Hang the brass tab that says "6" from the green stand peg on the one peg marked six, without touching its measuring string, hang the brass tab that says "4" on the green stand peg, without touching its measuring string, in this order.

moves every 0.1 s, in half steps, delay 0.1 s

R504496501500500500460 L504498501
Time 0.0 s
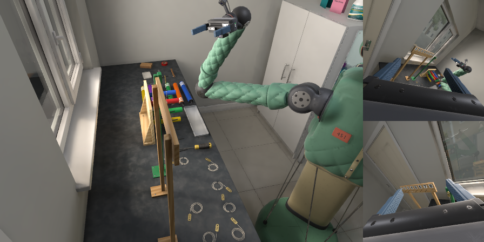C539 R517575479425507434437520575110e534684563 L589582318414507551544458580110e708680277

R499496496498498500460
R492496490496498501460
R479498480491494503460
R465496467487492502460
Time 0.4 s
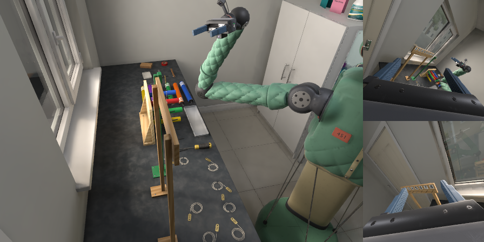C539 R515575477426505432435522573066e534686562 L589582318414507551544458580110e708680277

R452496453483488503462
R442494439477486504500
R433492429475484502500
R434488423476484500500
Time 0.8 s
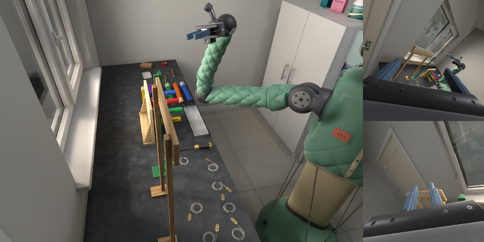C539 R502575465433493426428531562028e533691558 L589582318414507551544458580110e708680277

R438484416476486498500
R442478413478486496500
R454472419485490491500
R464466429494494487500
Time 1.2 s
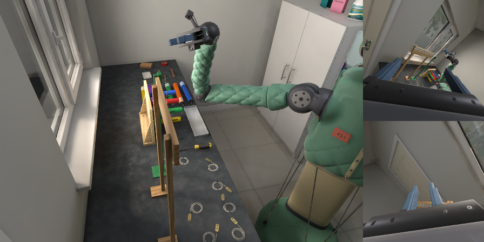C539 R488571447440485421424542550028e531683559 L589582318414507551544458580110e708680277

R473462436499498486500 L506496501
R485466457504502489500e510368545
R496470477510508490500e524364549 Le491504503
R500472490512510490500
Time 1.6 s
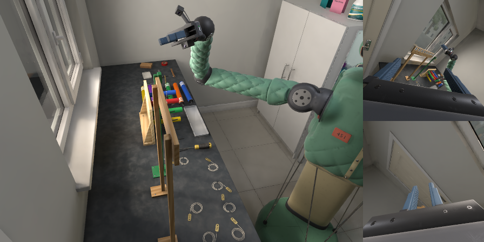C539 R483565436438494422429548552028e533656568 L589582318414507551544458580110e708680277

R503474492512512490500e558334561
R508474501518516491500
R512472510524522492500
R515476527526526492500
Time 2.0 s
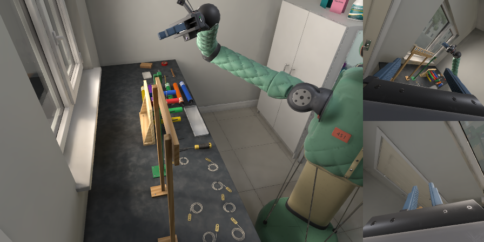C539 R484560437429507430440545566028e545624579 L589582318414507551544458580110e708680277

R516484537527526495500
R514492549527526499500
R514496559526526501500
R516502570529526499500
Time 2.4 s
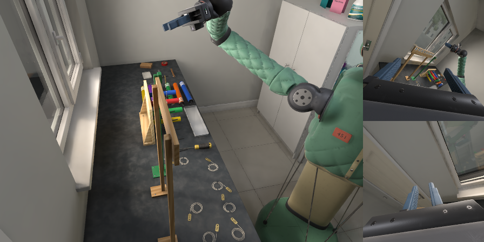C539 R486559446417521448455531584028e555609583 L589582318414507551544458580110e708680277

R517506576529526499500
R518512580529524499500
R519516585529522499500e527498521
R517520576527518499500
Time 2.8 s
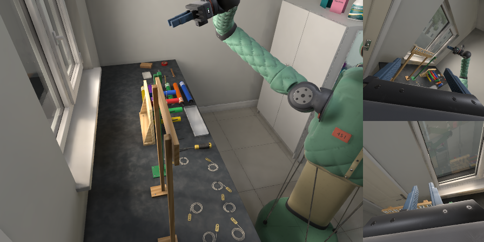C539 R489562463410530468471512595028e562607588 L589582318414507551544458580110e708680277

R513520565523514498500
R510514546516510499500
R509508530510506500500
R508504514504504499500
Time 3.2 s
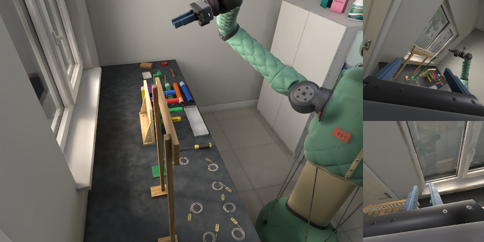C539 R490565474408534479478500598028e566609592 L589582318414507551544458580110e708680277

hold
hold
R504496501
hold
hold
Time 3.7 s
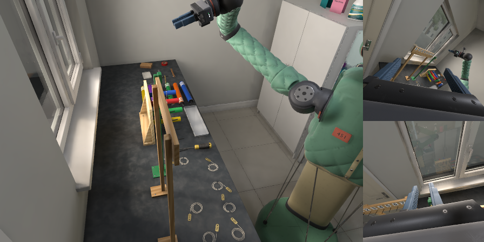C539 R490566474408534480479500598028e567609592 L589582318414507551544458580110e708680277

R506496501
R508492501
R508492501
hold
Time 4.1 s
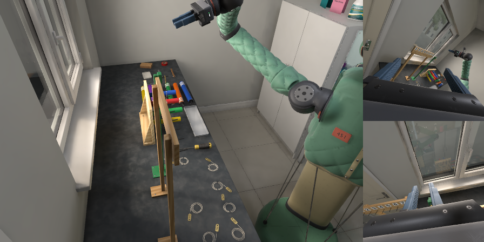C539 R491565474408534480479500598028e567608592 L589582318414507551544458580110e708680277

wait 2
R506498501 L504498501
R506506501e493506495 L504506501e494512501
R506516501e493518493 L504518501e494524501
R504528501e493528493 L504528499e494536501
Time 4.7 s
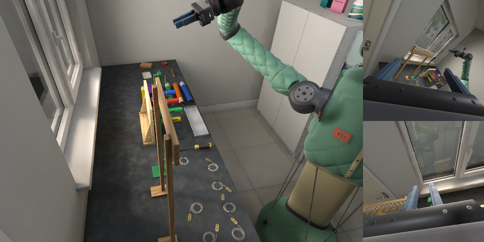C539 R491567474408534480479500598028e567611592 L589583318414507551544458580110e708682277

R502536500e493536495 L504536499e493542503
R504546501e492544497 L504546501e497550504
R506548501e492546497 L504550501e499554504
R506542501e493540495 L504542501e498548502
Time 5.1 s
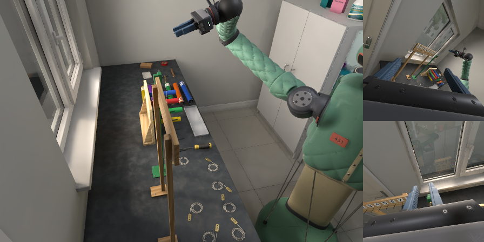C539 R491576474408534480479500598028e566621593 L589593318414507551544458580110e708692277

R504538501e493536493 L506536501e496544501
R504538501e495538493 L506540501e494546501
R504538501e495538493 L504540499e494546501
R504540501e495540495 L502540498e493546503
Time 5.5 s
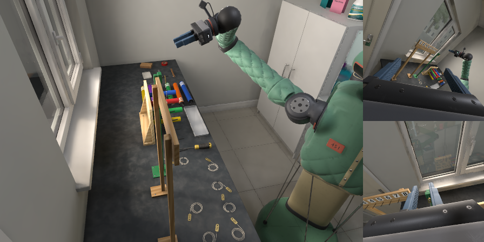C539 R491585474408534480479500598028e566630592 L589602318414507551544458580110e708701277

R504538501e495538495 L504538501e493544503
R504538501e495538495 L504538503e493544503
R504538501e495538495 L504538501e496544501
R504538501e495538495 L504540499e496546501
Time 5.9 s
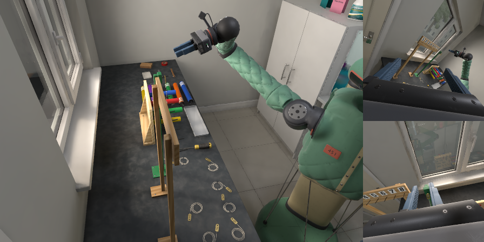C539 R491595474408534480479500598028e566639593 L589611318414507551544458580110e708710277

R504538501e495538495 L504538499e494546501
R504538501e495540495 L504540501e493546503
R504538501e493540495 L504540501e496546501
R504538501e495538495 L504540501e496546501
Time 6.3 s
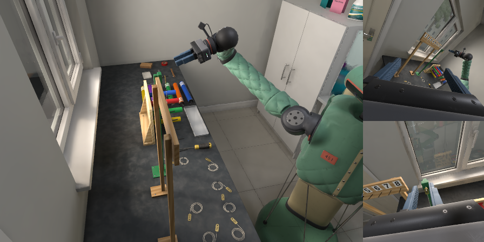C539 R491604474408534480479500598028e566648592 L589620318414507551544458580110e708719277

R504538501e495536495 L504536501e494544501
R504534501e495536495 L504534501e494542501
R504530501e495532493 L504532501e492538501
R504526501e497528493 L504526501e490536500
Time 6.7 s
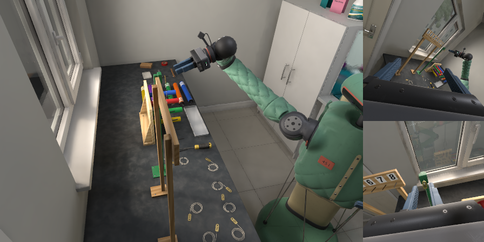C539 R491612474408534480479500598028e566656592 L589629318414507551544458580110e708727277

R504512501e497514493 L504512501
R506502501 L504504501
hold
hold
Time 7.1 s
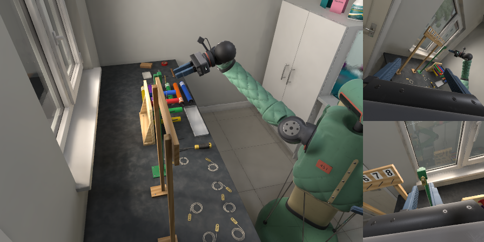C539 R491615475408534480479500598028e567659592 L589632318414507551544458580110e707730277

hold
R494502497
R483506495
R473512493502500500500
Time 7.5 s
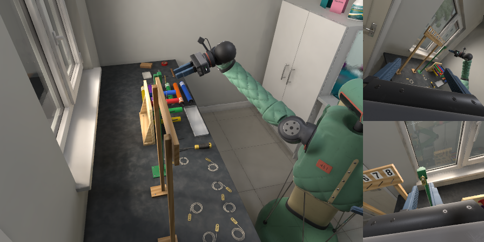C539 R490616474408534480479500598028e566659592 L589632318414507551544458580110e708730277

R467514492
R470512495
R476508496
R484504497
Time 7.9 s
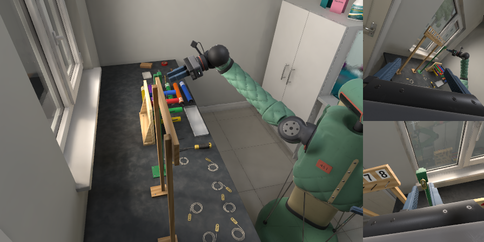C539 R483619473408534480479499598028e563660590 L589632318414507551544458580110e707730277

R491502496
R496500499
R500498500
hold
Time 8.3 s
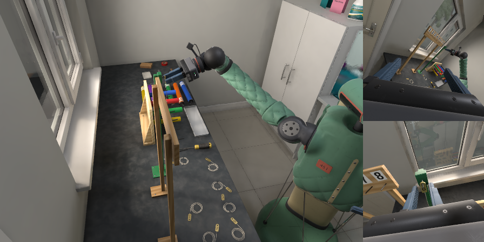C539 R480620472408534480479499598028e563660590 L589632318414507551544458580110e708730277

R504496501500500500495
hold
R504496501500500502495
R504496501500500502495
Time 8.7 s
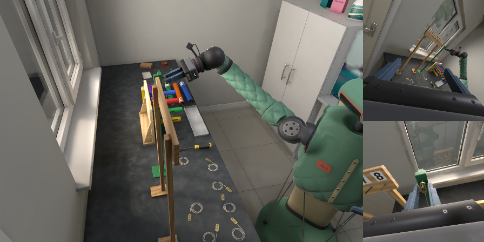C539 R480620472408534480479499598023e563660590 L589632318414507551544458580110e708730277

hold
R504498501500500500495
hold
R504496501500500500496
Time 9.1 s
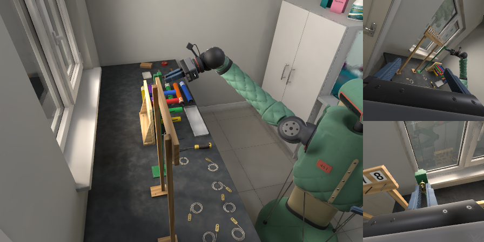C539 R480620472408534480479499598014e563660590 L589632318414507551544458580110e708730277

hold
R504496501500500500496
R504496501500500500504
hold
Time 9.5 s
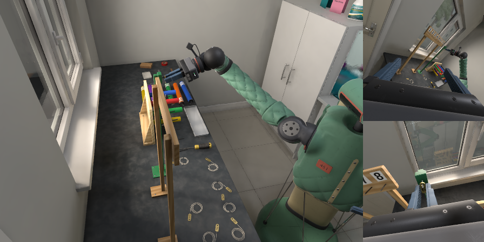C539 R480620472408534480479500598014e563660590 L589632318414507551544458580110e708730277

hold
hold
hold
hold
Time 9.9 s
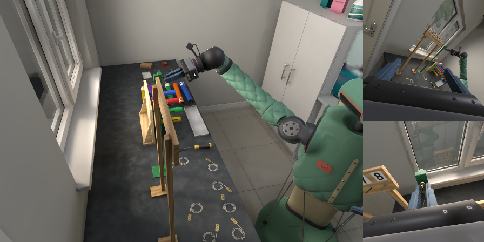C539 R480620472408534480479499598014e563660590 L589632318414507551544458580110e708730277

hold
hold
hold
hold
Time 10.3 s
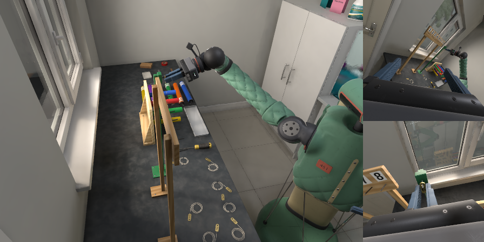C539 R480620472408534480479499598014e563660590 L589632318414507551544458580110e708730277

hold
hold
hold
hold
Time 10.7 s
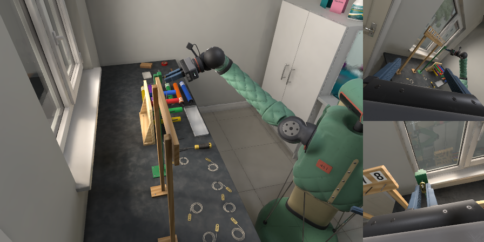C539 R480620472408534480479499598014e563660590 L589632318414507551544458580110e708730277

hold
hold
hold
hold
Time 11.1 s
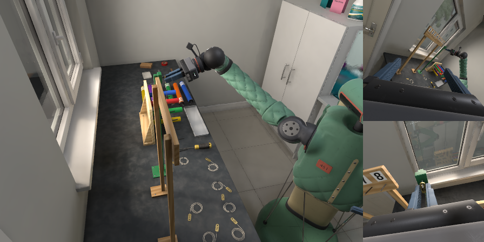C539 R480620472408534480479499598014e563660590 L589632318414507551544458580110e708730277

hold
hold
hold
hold
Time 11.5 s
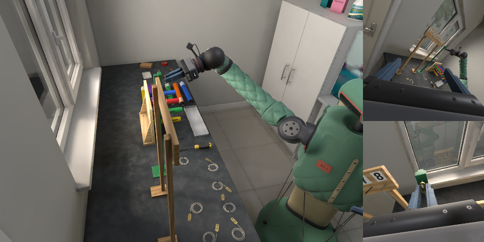C539 R480620472408534480479499598014e563660590 L589632318414507551544458580110e708730277

hold
hold
R506498501
R510496502
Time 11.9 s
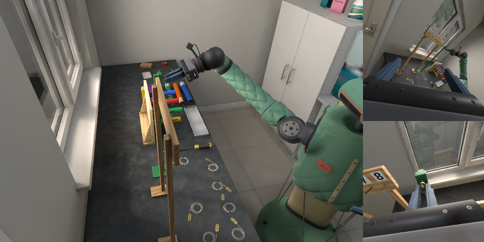C539 R480620472408534480479500598014e563660590 L589632318414507551544458580110e708730277

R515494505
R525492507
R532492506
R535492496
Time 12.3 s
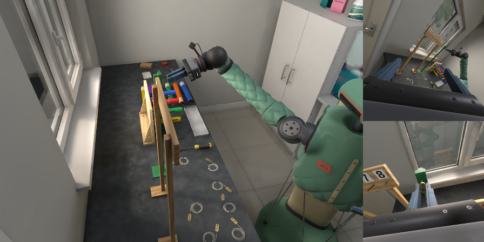C539 R484619473408534480479499598014e564660591 L589632318414507551544458580110e708730277

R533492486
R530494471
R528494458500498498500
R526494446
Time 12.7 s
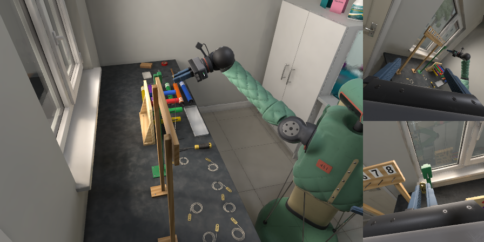C539 R490619467408535480479499598014e566654589 L589632318414507551544458580110e708730277

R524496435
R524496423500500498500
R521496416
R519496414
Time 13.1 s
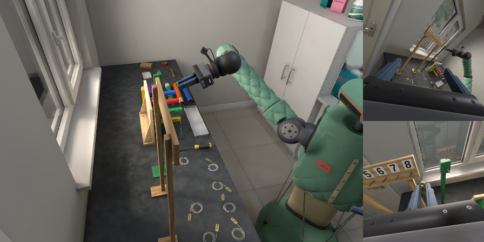C539 R494618451409536481479499598014e568636580 L589632318414507551544458580110e707730277

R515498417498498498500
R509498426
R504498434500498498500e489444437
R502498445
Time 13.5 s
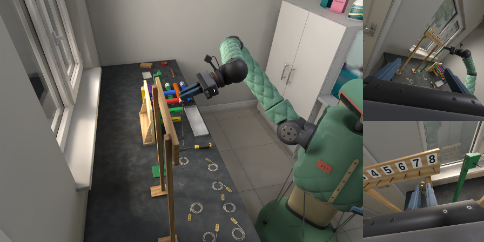C539 R496619435409537480478500598014e568622568 L589632318414507551544458580110e707730277

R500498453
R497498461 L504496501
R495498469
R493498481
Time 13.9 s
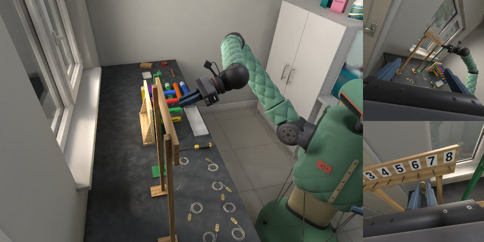C539 R494619426410538480478500598014e567615561 L589632318414507551544458580110e707730277

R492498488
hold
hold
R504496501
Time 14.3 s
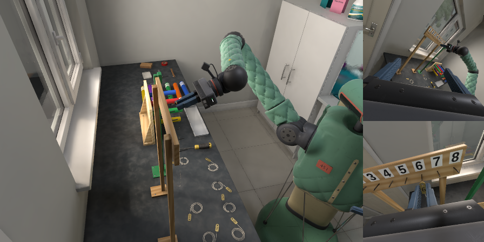C539 R493619424410537480478500598014e566614559 L589632318414507551544458580110e707730277

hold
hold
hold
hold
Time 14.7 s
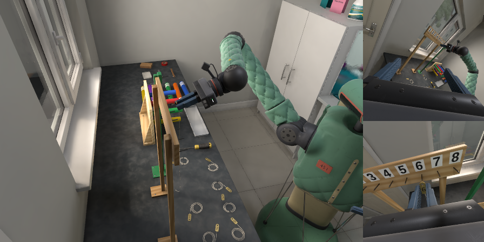C539 R493619424410537480478500598014e566614559 L589632318414507551544458580110e707730277

hold
hold
hold
hold
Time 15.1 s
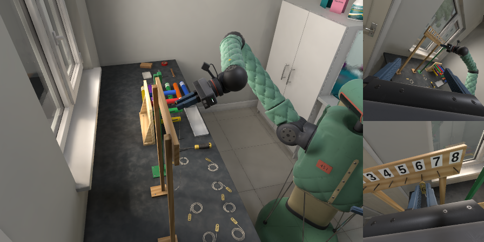C539 R493619424410537480478500598014e566614559 L589632318414507551544458580110e707730277

hold
hold
hold
hold
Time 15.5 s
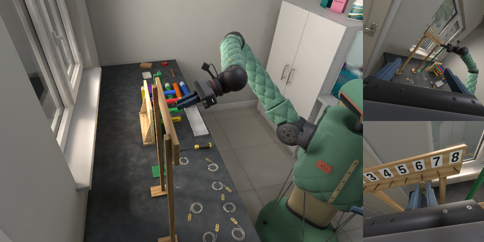C539 R493619424410537480478500598014e566614559 L589632318414507551544458580110e707730277

hold
hold
hold
hold
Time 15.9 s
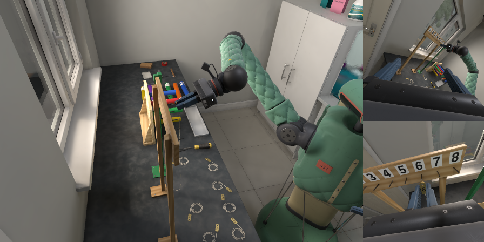C539 R493619424410537480478500598014e566614559 L589632318414507551544458580110e707730277

hold
hold
hold
hold
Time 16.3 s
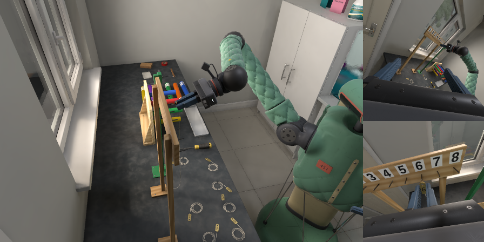C539 R493619424410537480478500598014e566614559 L589632318414507551544458580110e707730277

hold
hold
hold
hold
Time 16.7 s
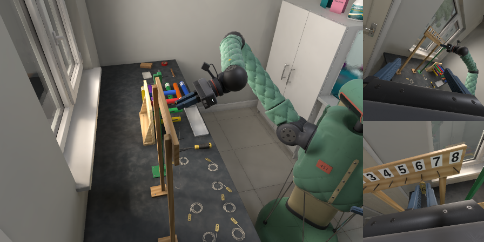C539 R493619424410537480478500598014e566614559 L589632318414507551544458580110e707730277

hold
hold
hold
hold
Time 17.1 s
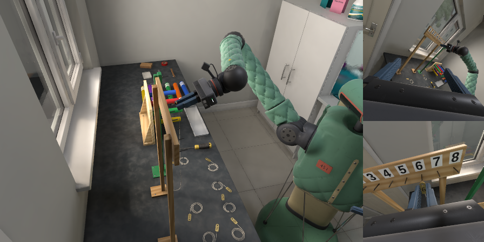C539 R493619424410537480478500598014e566614559 L589632318414507551544458580110e707730277

hold
hold
hold
hold
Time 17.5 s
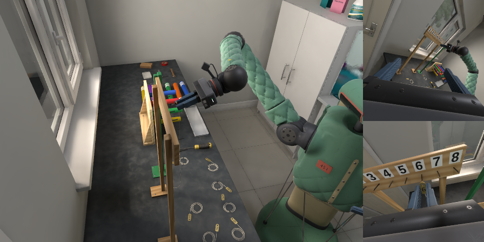C539 R493619424410537480478500598014e566614559 L589632318414507551544458580110e707730277

hold
hold
hold
hold
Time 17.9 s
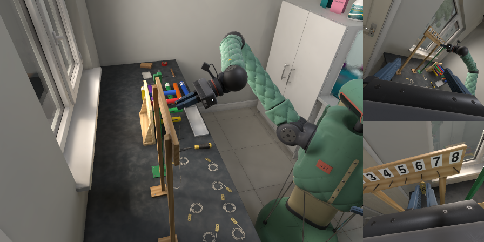C539 R493619424410537480478500598014e566614559 L589632318414507551544458580110e707730277

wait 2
R502496500
R498494500
R496494499
R494496499
R494496499
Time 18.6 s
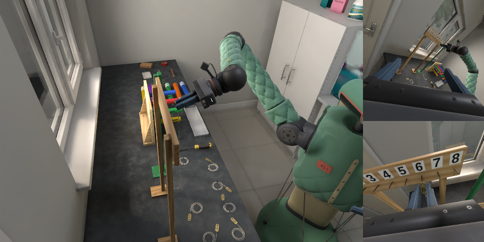C539 R492619424410538480478500598014e566614559 L589632318414507551544458580110e707730277

R494496497
R494496497
R494498499
R494498499
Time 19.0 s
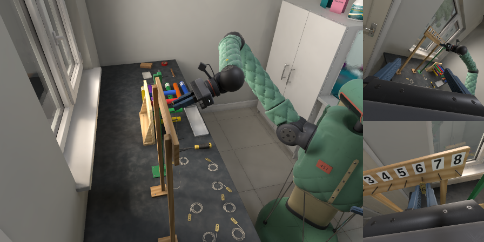C539 R490619423410538480478500598014e565614558 L589632318414507551544458580110e707730277

R494496499
R494496499
R496498499
R496500499
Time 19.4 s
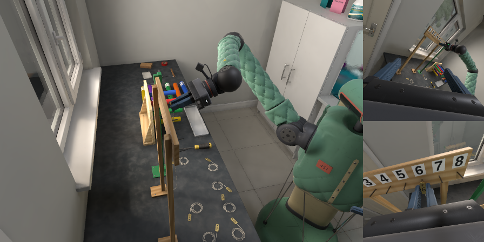C539 R487619423410538480478500598014e565614557 L589632318414507551544458580110e707730277

R496500499
hold
hold
hold
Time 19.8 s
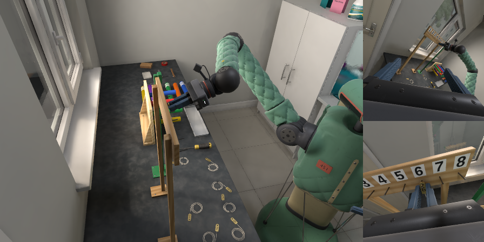C539 R486620423410537480478500598014e564614557 L589632318414507551544458580110e707730277

hold
hold
hold
hold
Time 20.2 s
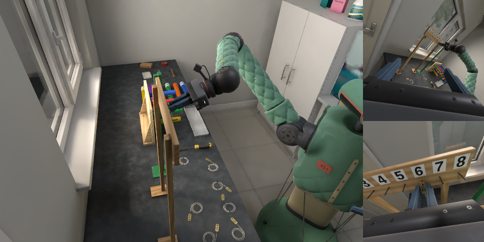C539 R486620423410537480478500598014e564614557 L589632318414507551544458580110e707730277

hold
hold
hold
hold
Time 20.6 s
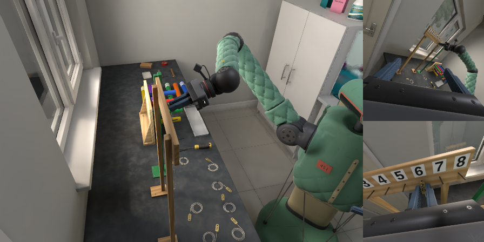C539 R486620423410537480478500598014e564614557 L589632318414507551544458580110e707730277

hold
hold
hold
R504496501500500500515
hold
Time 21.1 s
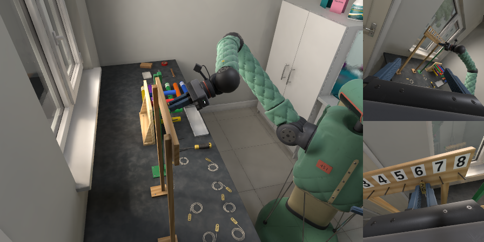C539 R486620423410537480478500598014e564614557 L589632318414507551544458580110e707730277

hold
hold
hold
R512494502
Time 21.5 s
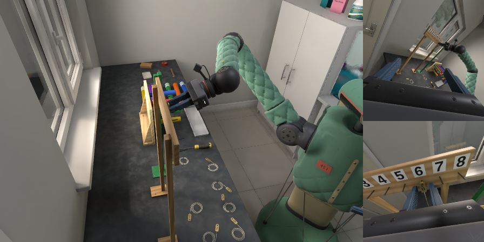C539 R486620423410537480478500598029e564614557 L589632318414507551544458580110e707730277

R522492504
R535488506
R545484510
R543484510
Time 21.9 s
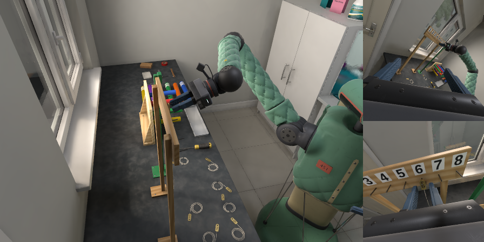C539 R491619424410537480478500598029e567614559 L589632318414507551544458580110e707730277

R532488506
R518492503
hold
hold
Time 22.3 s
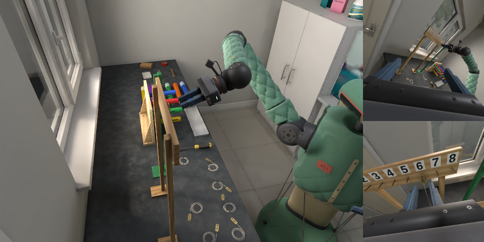C539 R496617425410537480478500598029e568613560 L589632318414507551544458580110e707730277

hold
hold
hold
R509504504
R514514511
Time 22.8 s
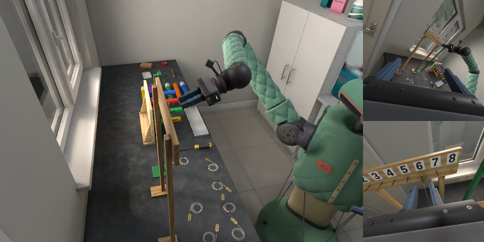C539 R496617425410537480478500598029e568614561 L589632318414507551544458580110e707730277

R518530526500500498500e485524514
R519546540501502496500e483540527
R516564560502506490500
R514574572503508484500
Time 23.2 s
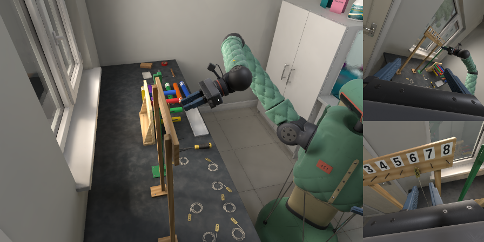C539 R499626432410539480479500598029e566623568 L589632318414507551544458580110e707730277

R510580579504510480500
R506584580504512480500
R504586582504512478500
R500588581504512478500
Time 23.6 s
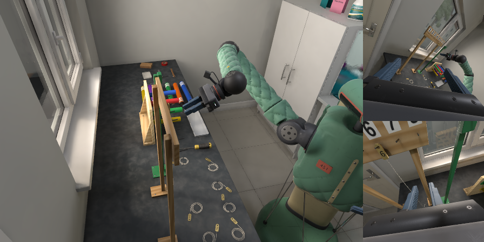C539 R500644448415552488486500599029e564640580 L589632318414507551544458580110e707730277

R498588579504512478500
R497586577502514478500e506558536
R497588575502514478500e524536537
R497590573502512480500e534524537
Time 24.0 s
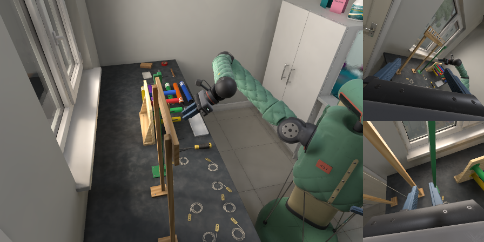C539 R499663465424565495494501600029e566654590 L589632318414507551544458580110e707730277

R494594570502512478500
R492596568502512478500
R491598561502512480500
R490600557500512480500
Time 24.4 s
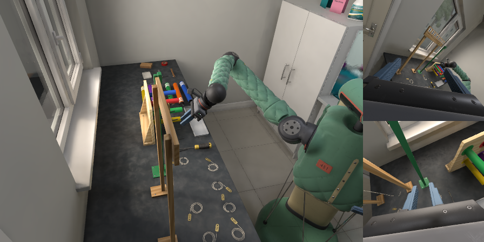C539 R497684479434575501502500600029e576656597 L589632318414507551544458580110e707730277

R489600549498512479500
R490602545498512479500
R489606537500510480500
R489606528500510480500e480496486
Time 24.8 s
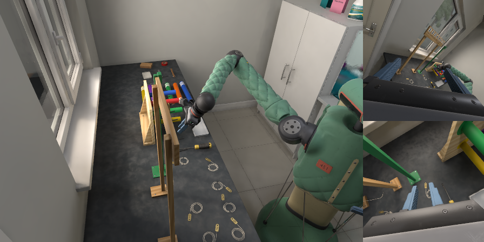C539 R494707489447585505511501599029e580655599 L589632318414507551544458580110e707730277

R487608518498512479500
R486606508498512479500
R487604494495510481500
R485600481495508483500
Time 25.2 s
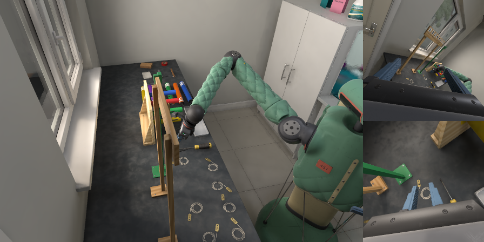C539 R490731492461592508519500598029e572657595 L589632318414507551544458580110e707730277

R488584474498508487500
R491562470499506492500
R496540475
R499522484
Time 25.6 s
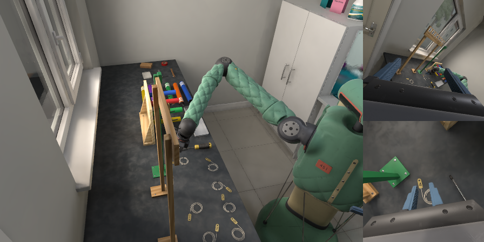C539 R487749487470595508524500597029e561665591 L589632318414507551544458580110e707730277

R501506492
hold
hold
R502496500
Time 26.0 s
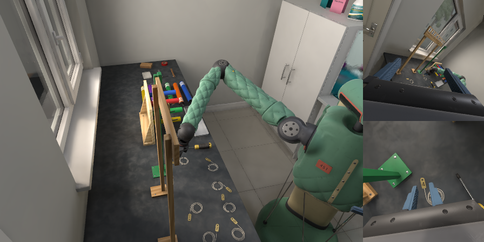C539 R487751485470595508524500597029e560666590 L589632318414507551544458580110e708730277

hold
hold
R502496500
R500496500
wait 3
R500502500
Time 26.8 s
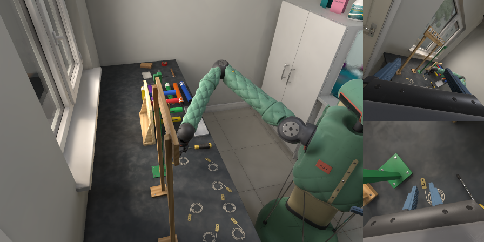C539 R487751485470595508524500597029e560667590 L589632318414507551544458580110e707730277

R496510501
R492522501
R492526501
R494526499e479528492
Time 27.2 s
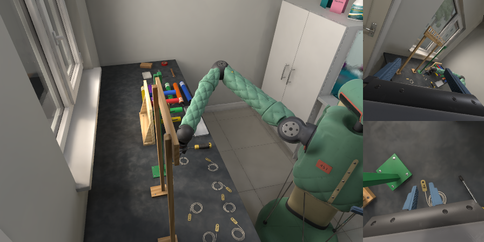C539 R485756485470595508524500597029e558668589 L589632318414507551544458580110e707730277

R498520502
R500514502
R502512502
R502510500
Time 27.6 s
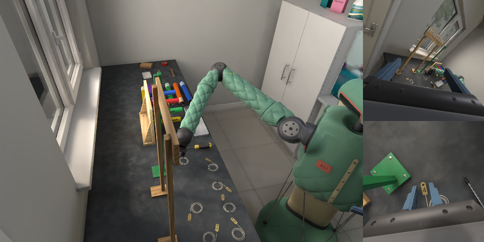C539 R484760485470595508524500597029e557670589 L589632318414507551544458580110e708730277

R502506500
hold
R502498500
R502498500500500500495
hold
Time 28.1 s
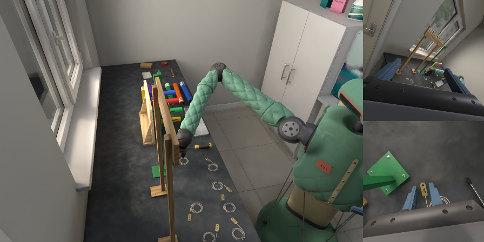C539 R484761485470595508524500597029e556670588 L589632318414507551544458580110e708730277

hold
R502498500500500500495
hold
R502498500500500500495
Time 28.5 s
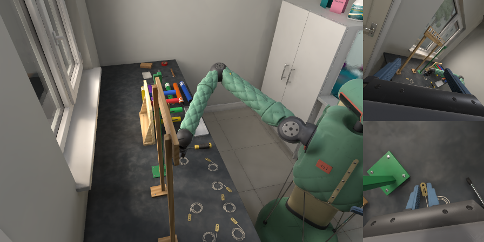C539 R484761485470595507524500597019e556670588 L589632318414507551544458580110e708730277

hold
R502498500500500500495
hold
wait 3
R501490504
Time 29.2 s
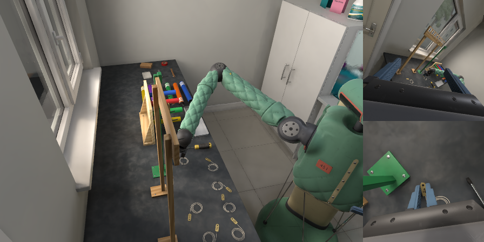C539 R484761485470595507524500597013e556670588 L589632318414507551544458580110e708730277

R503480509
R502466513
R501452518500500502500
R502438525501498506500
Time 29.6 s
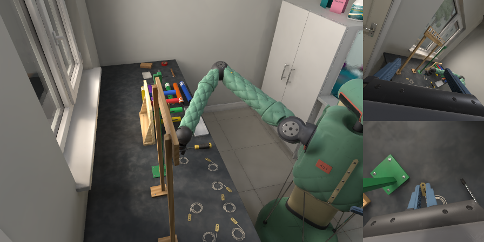C539 R484755488470595507524500597013e560667590 L589632318414507551544458580110e708730277

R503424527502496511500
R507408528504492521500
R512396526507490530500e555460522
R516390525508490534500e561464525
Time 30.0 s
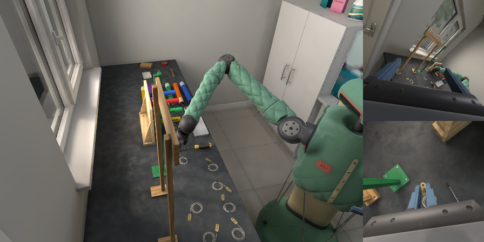C539 R485737494456589508519500598013e572657595 L589632318414507551544458580110e708730277

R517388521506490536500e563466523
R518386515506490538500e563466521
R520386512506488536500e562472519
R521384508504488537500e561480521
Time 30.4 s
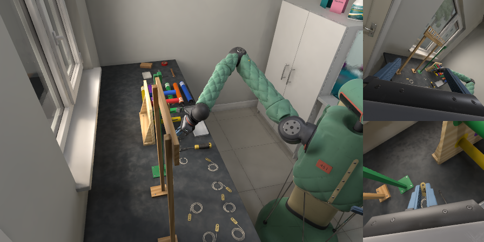C539 R488713497433574508511500599013e588649601 L589632318414507551544458580110e707730277

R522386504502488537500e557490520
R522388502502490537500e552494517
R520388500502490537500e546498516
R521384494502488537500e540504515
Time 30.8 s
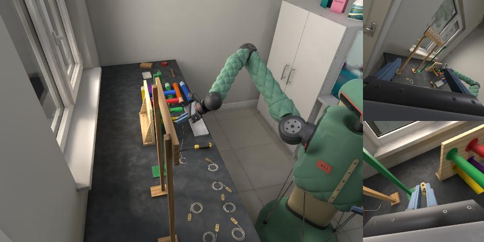C539 R493689498416554502503500600013e602647605 L589632318414507551544458580110e707730277

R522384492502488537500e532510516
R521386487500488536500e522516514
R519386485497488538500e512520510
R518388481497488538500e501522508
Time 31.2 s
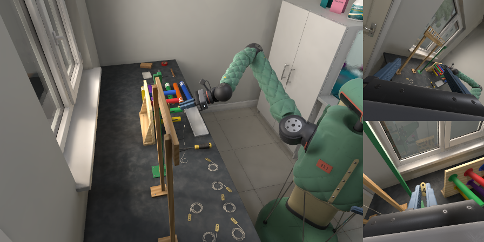C539 R497665495405530494494500600013e610650609 L589632318414507551544458580110e707730277

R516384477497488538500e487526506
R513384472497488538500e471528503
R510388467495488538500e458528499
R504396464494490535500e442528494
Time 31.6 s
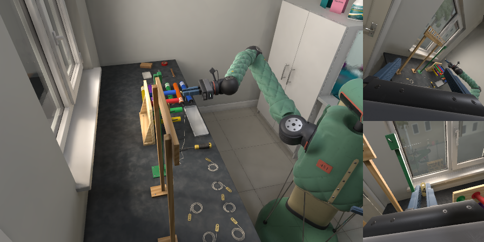C539 R499642489401503486486499599013e608655610 L589632318414507551544458580110e707730277

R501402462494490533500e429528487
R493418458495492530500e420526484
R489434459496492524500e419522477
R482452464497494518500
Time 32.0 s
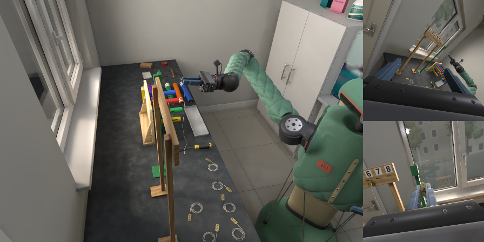C539 R498625481404482480480499598013e595660608 L589632318414507551544458580110e707730277

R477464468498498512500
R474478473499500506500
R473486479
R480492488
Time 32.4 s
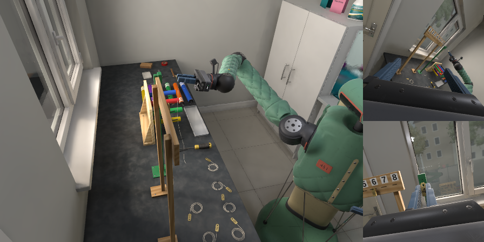C539 R492620475405477479479499598013e584661603 L589632318414507551544458580110e707730277

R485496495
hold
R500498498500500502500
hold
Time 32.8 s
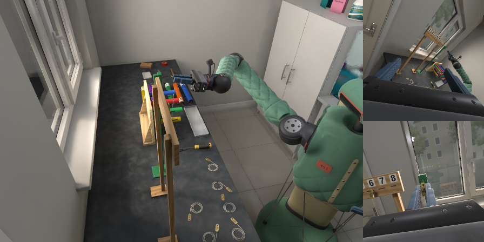C539 R489619474405476479479499598013e581661602 L589632318414507551544458580110e707730277

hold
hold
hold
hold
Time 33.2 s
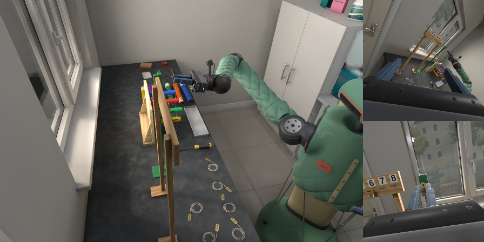C539 R489620474405476479479499598013e581661602 L589632318414507551544458580110e707730277

hold
hold
hold
hold
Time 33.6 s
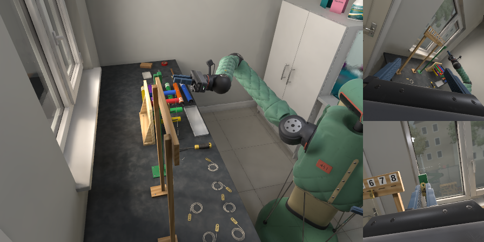C539 R489620474405476479479499598013e581661602 L589632318414507551544458580110e707730277

hold
hold
hold
hold
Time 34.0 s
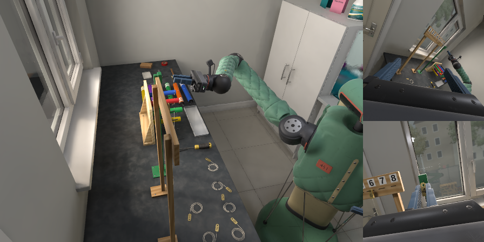C539 R489620474405476479479499598013e581661602 L589632318414507551544458580110e707730277

hold
hold
hold
hold
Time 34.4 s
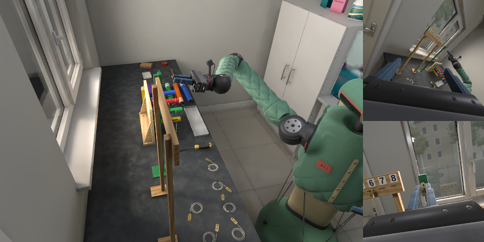C539 R489620474405476479479499598013e581661602 L589632318414507551544458580110e707730277

hold
hold
hold
hold
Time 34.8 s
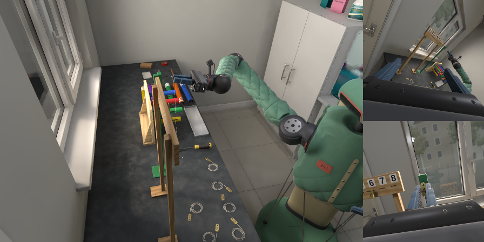C539 R489620474405476479479499598013e581661602 L589632318414507551544458580110e707730277

hold
hold
hold
hold
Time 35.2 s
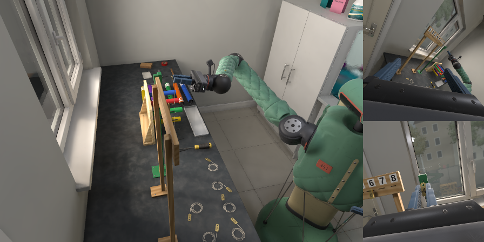C539 R489620474405476479479499598013e581661602 L589632318414507551544458580110e707730277

hold
hold
hold
hold
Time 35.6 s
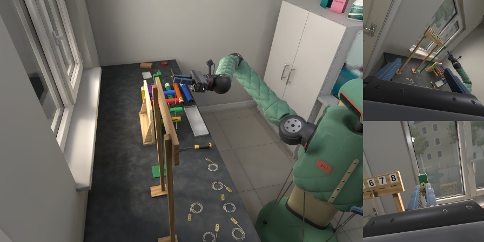C539 R489620474405476479479499598013e581661602 L589632318414507551544458580110e707730277

hold
hold
hold
hold
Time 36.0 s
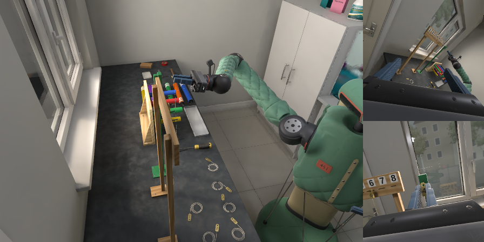C539 R489620474405476479479499598013e581661602 L589632318414507551544458580110e707730277

hold
hold
hold
hold
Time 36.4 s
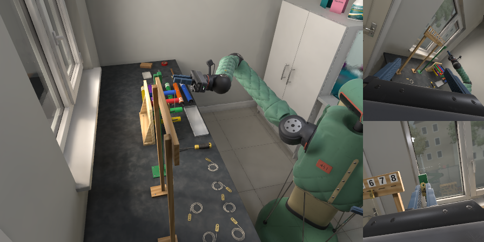C539 R489620474405476479479499598013e581661602 L589632318414507551544458580110e707730277

hold
hold
hold
hold
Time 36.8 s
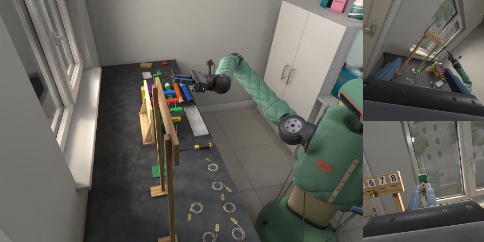C539 R489620474405476479479499598013e581661602 L589632318414507551544458580110e707730277

hold
hold
hold
hold
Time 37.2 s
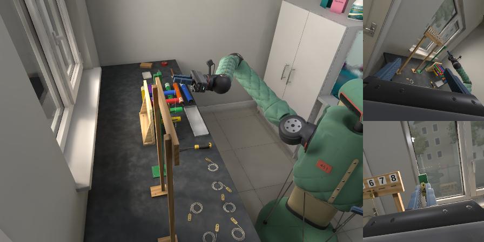C539 R489620474405476479479499598013e581661602 L589632318414507551544458580110e707730277

hold
hold
hold
hold
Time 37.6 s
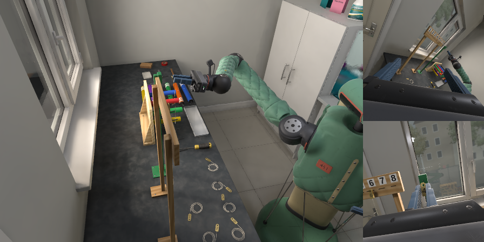C539 R489620474405476479479499598013e581661602 L589632318414507551544458580110e707730277

hold
R502492500
R502488500
R500488500
R498488500
R496488499
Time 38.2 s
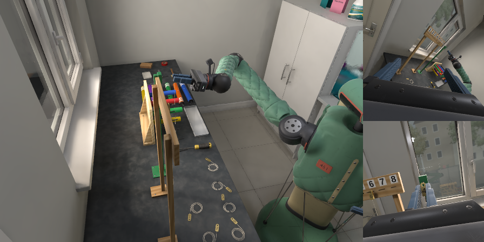C539 R488618474405476479479499598013e580661601 L589632318414507551544458580110e707730277

R496490497
R494492497
R494494499
R494498499
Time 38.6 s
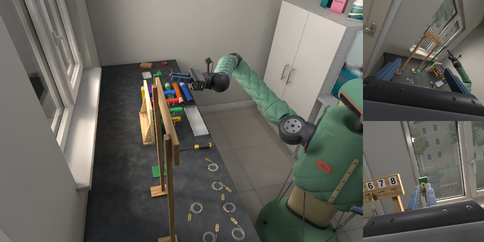C539 R486617474405476479479499598013e579661601 L589632318414507551544458580110e707730277

R494498499
R492498497
R492498497
R494498499
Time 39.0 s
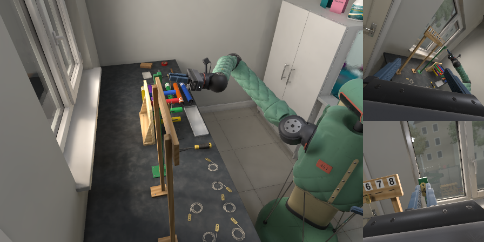C539 R484617473405476479479499598013e577661600 L589632318414507551544458580110e707730277

R494498499
R494498499e477512492
R496498499
R500498500
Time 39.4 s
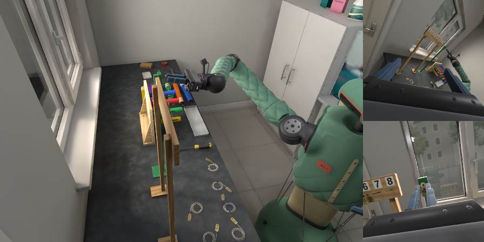C539 R482618473405476479479499598013e575662599 L589632318414507551544458580110e708730277

hold
hold
hold
hold
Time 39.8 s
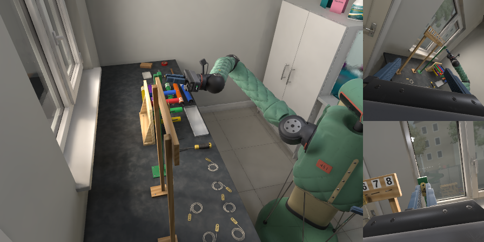C539 R482618473405476479479499598013e575662599 L589632318414507551544458580110e708730277

hold
hold
hold
hold
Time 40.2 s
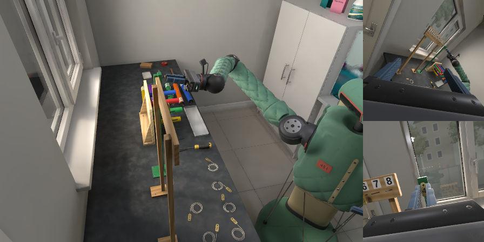C539 R482618472405476479479499598013e575662599 L589632318414507551544458580110e708730277

hold
hold
hold
hold
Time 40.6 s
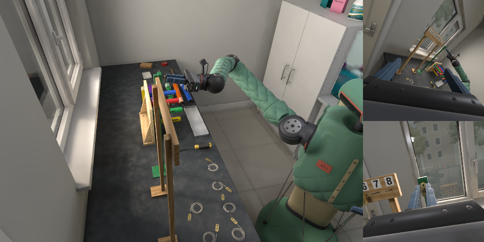C539 R482618472405476479479499598013e575662599 L589632318414507551544458580110e708730277

R504496499500500500515
hold
hold
hold
R506496501
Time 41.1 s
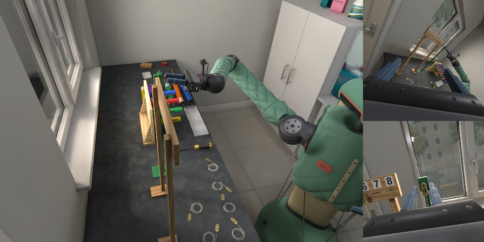C539 R482618472405476479479499598028e575662599 L589632318414507551544458580110e708730277

R512498502
R519498505500500500540
R535498508500500500540
R549498511500500500540
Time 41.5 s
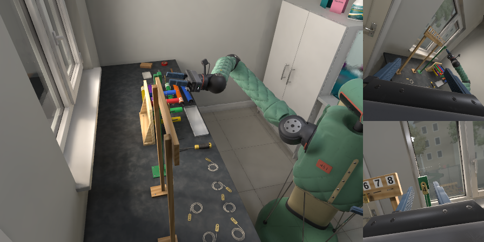C539 R485618473405476479479499598068e578662600 L589632318414507551544458580110e708730277

R563498513500500500532
R569498514
R565498514
R555500512e523502510
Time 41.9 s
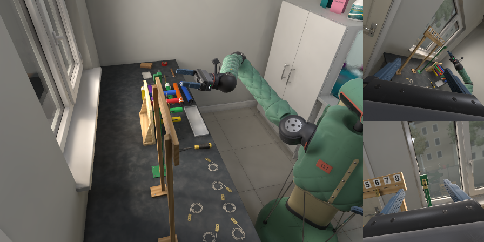C539 R498619476405476479479499598100e588659605 L589632318414507551544458580110e708730277

R537500507e509504506
R524498504
R514496502
hold
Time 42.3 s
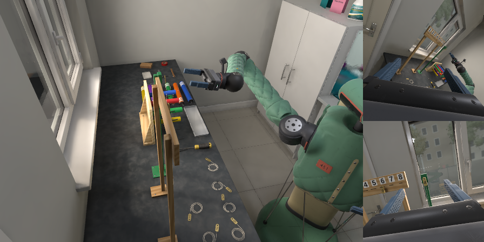C539 R504619477405476480479499598100e591660606 L589632318414507551544458580110e707730277

hold
hold
hold
hold
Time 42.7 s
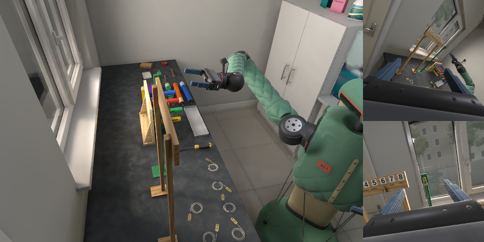C539 R504619477405476480479499598100e592660606 L589632318414507551544458580110e707730277

hold
hold
hold
hold
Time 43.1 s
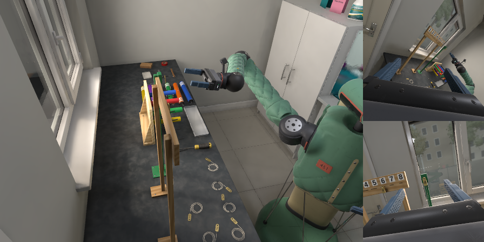C539 R504619477405476479479499598100e592660606 L589632318414507551544458580110e707730277

hold
hold
hold
hold
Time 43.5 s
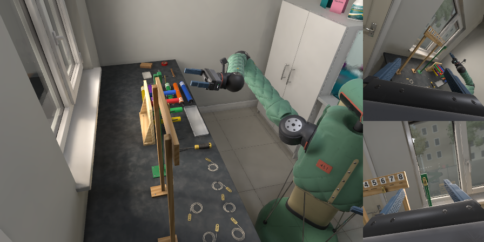C539 R504619477405476479479499598100e592660606 L589632318414507551544458580110e707730277

done
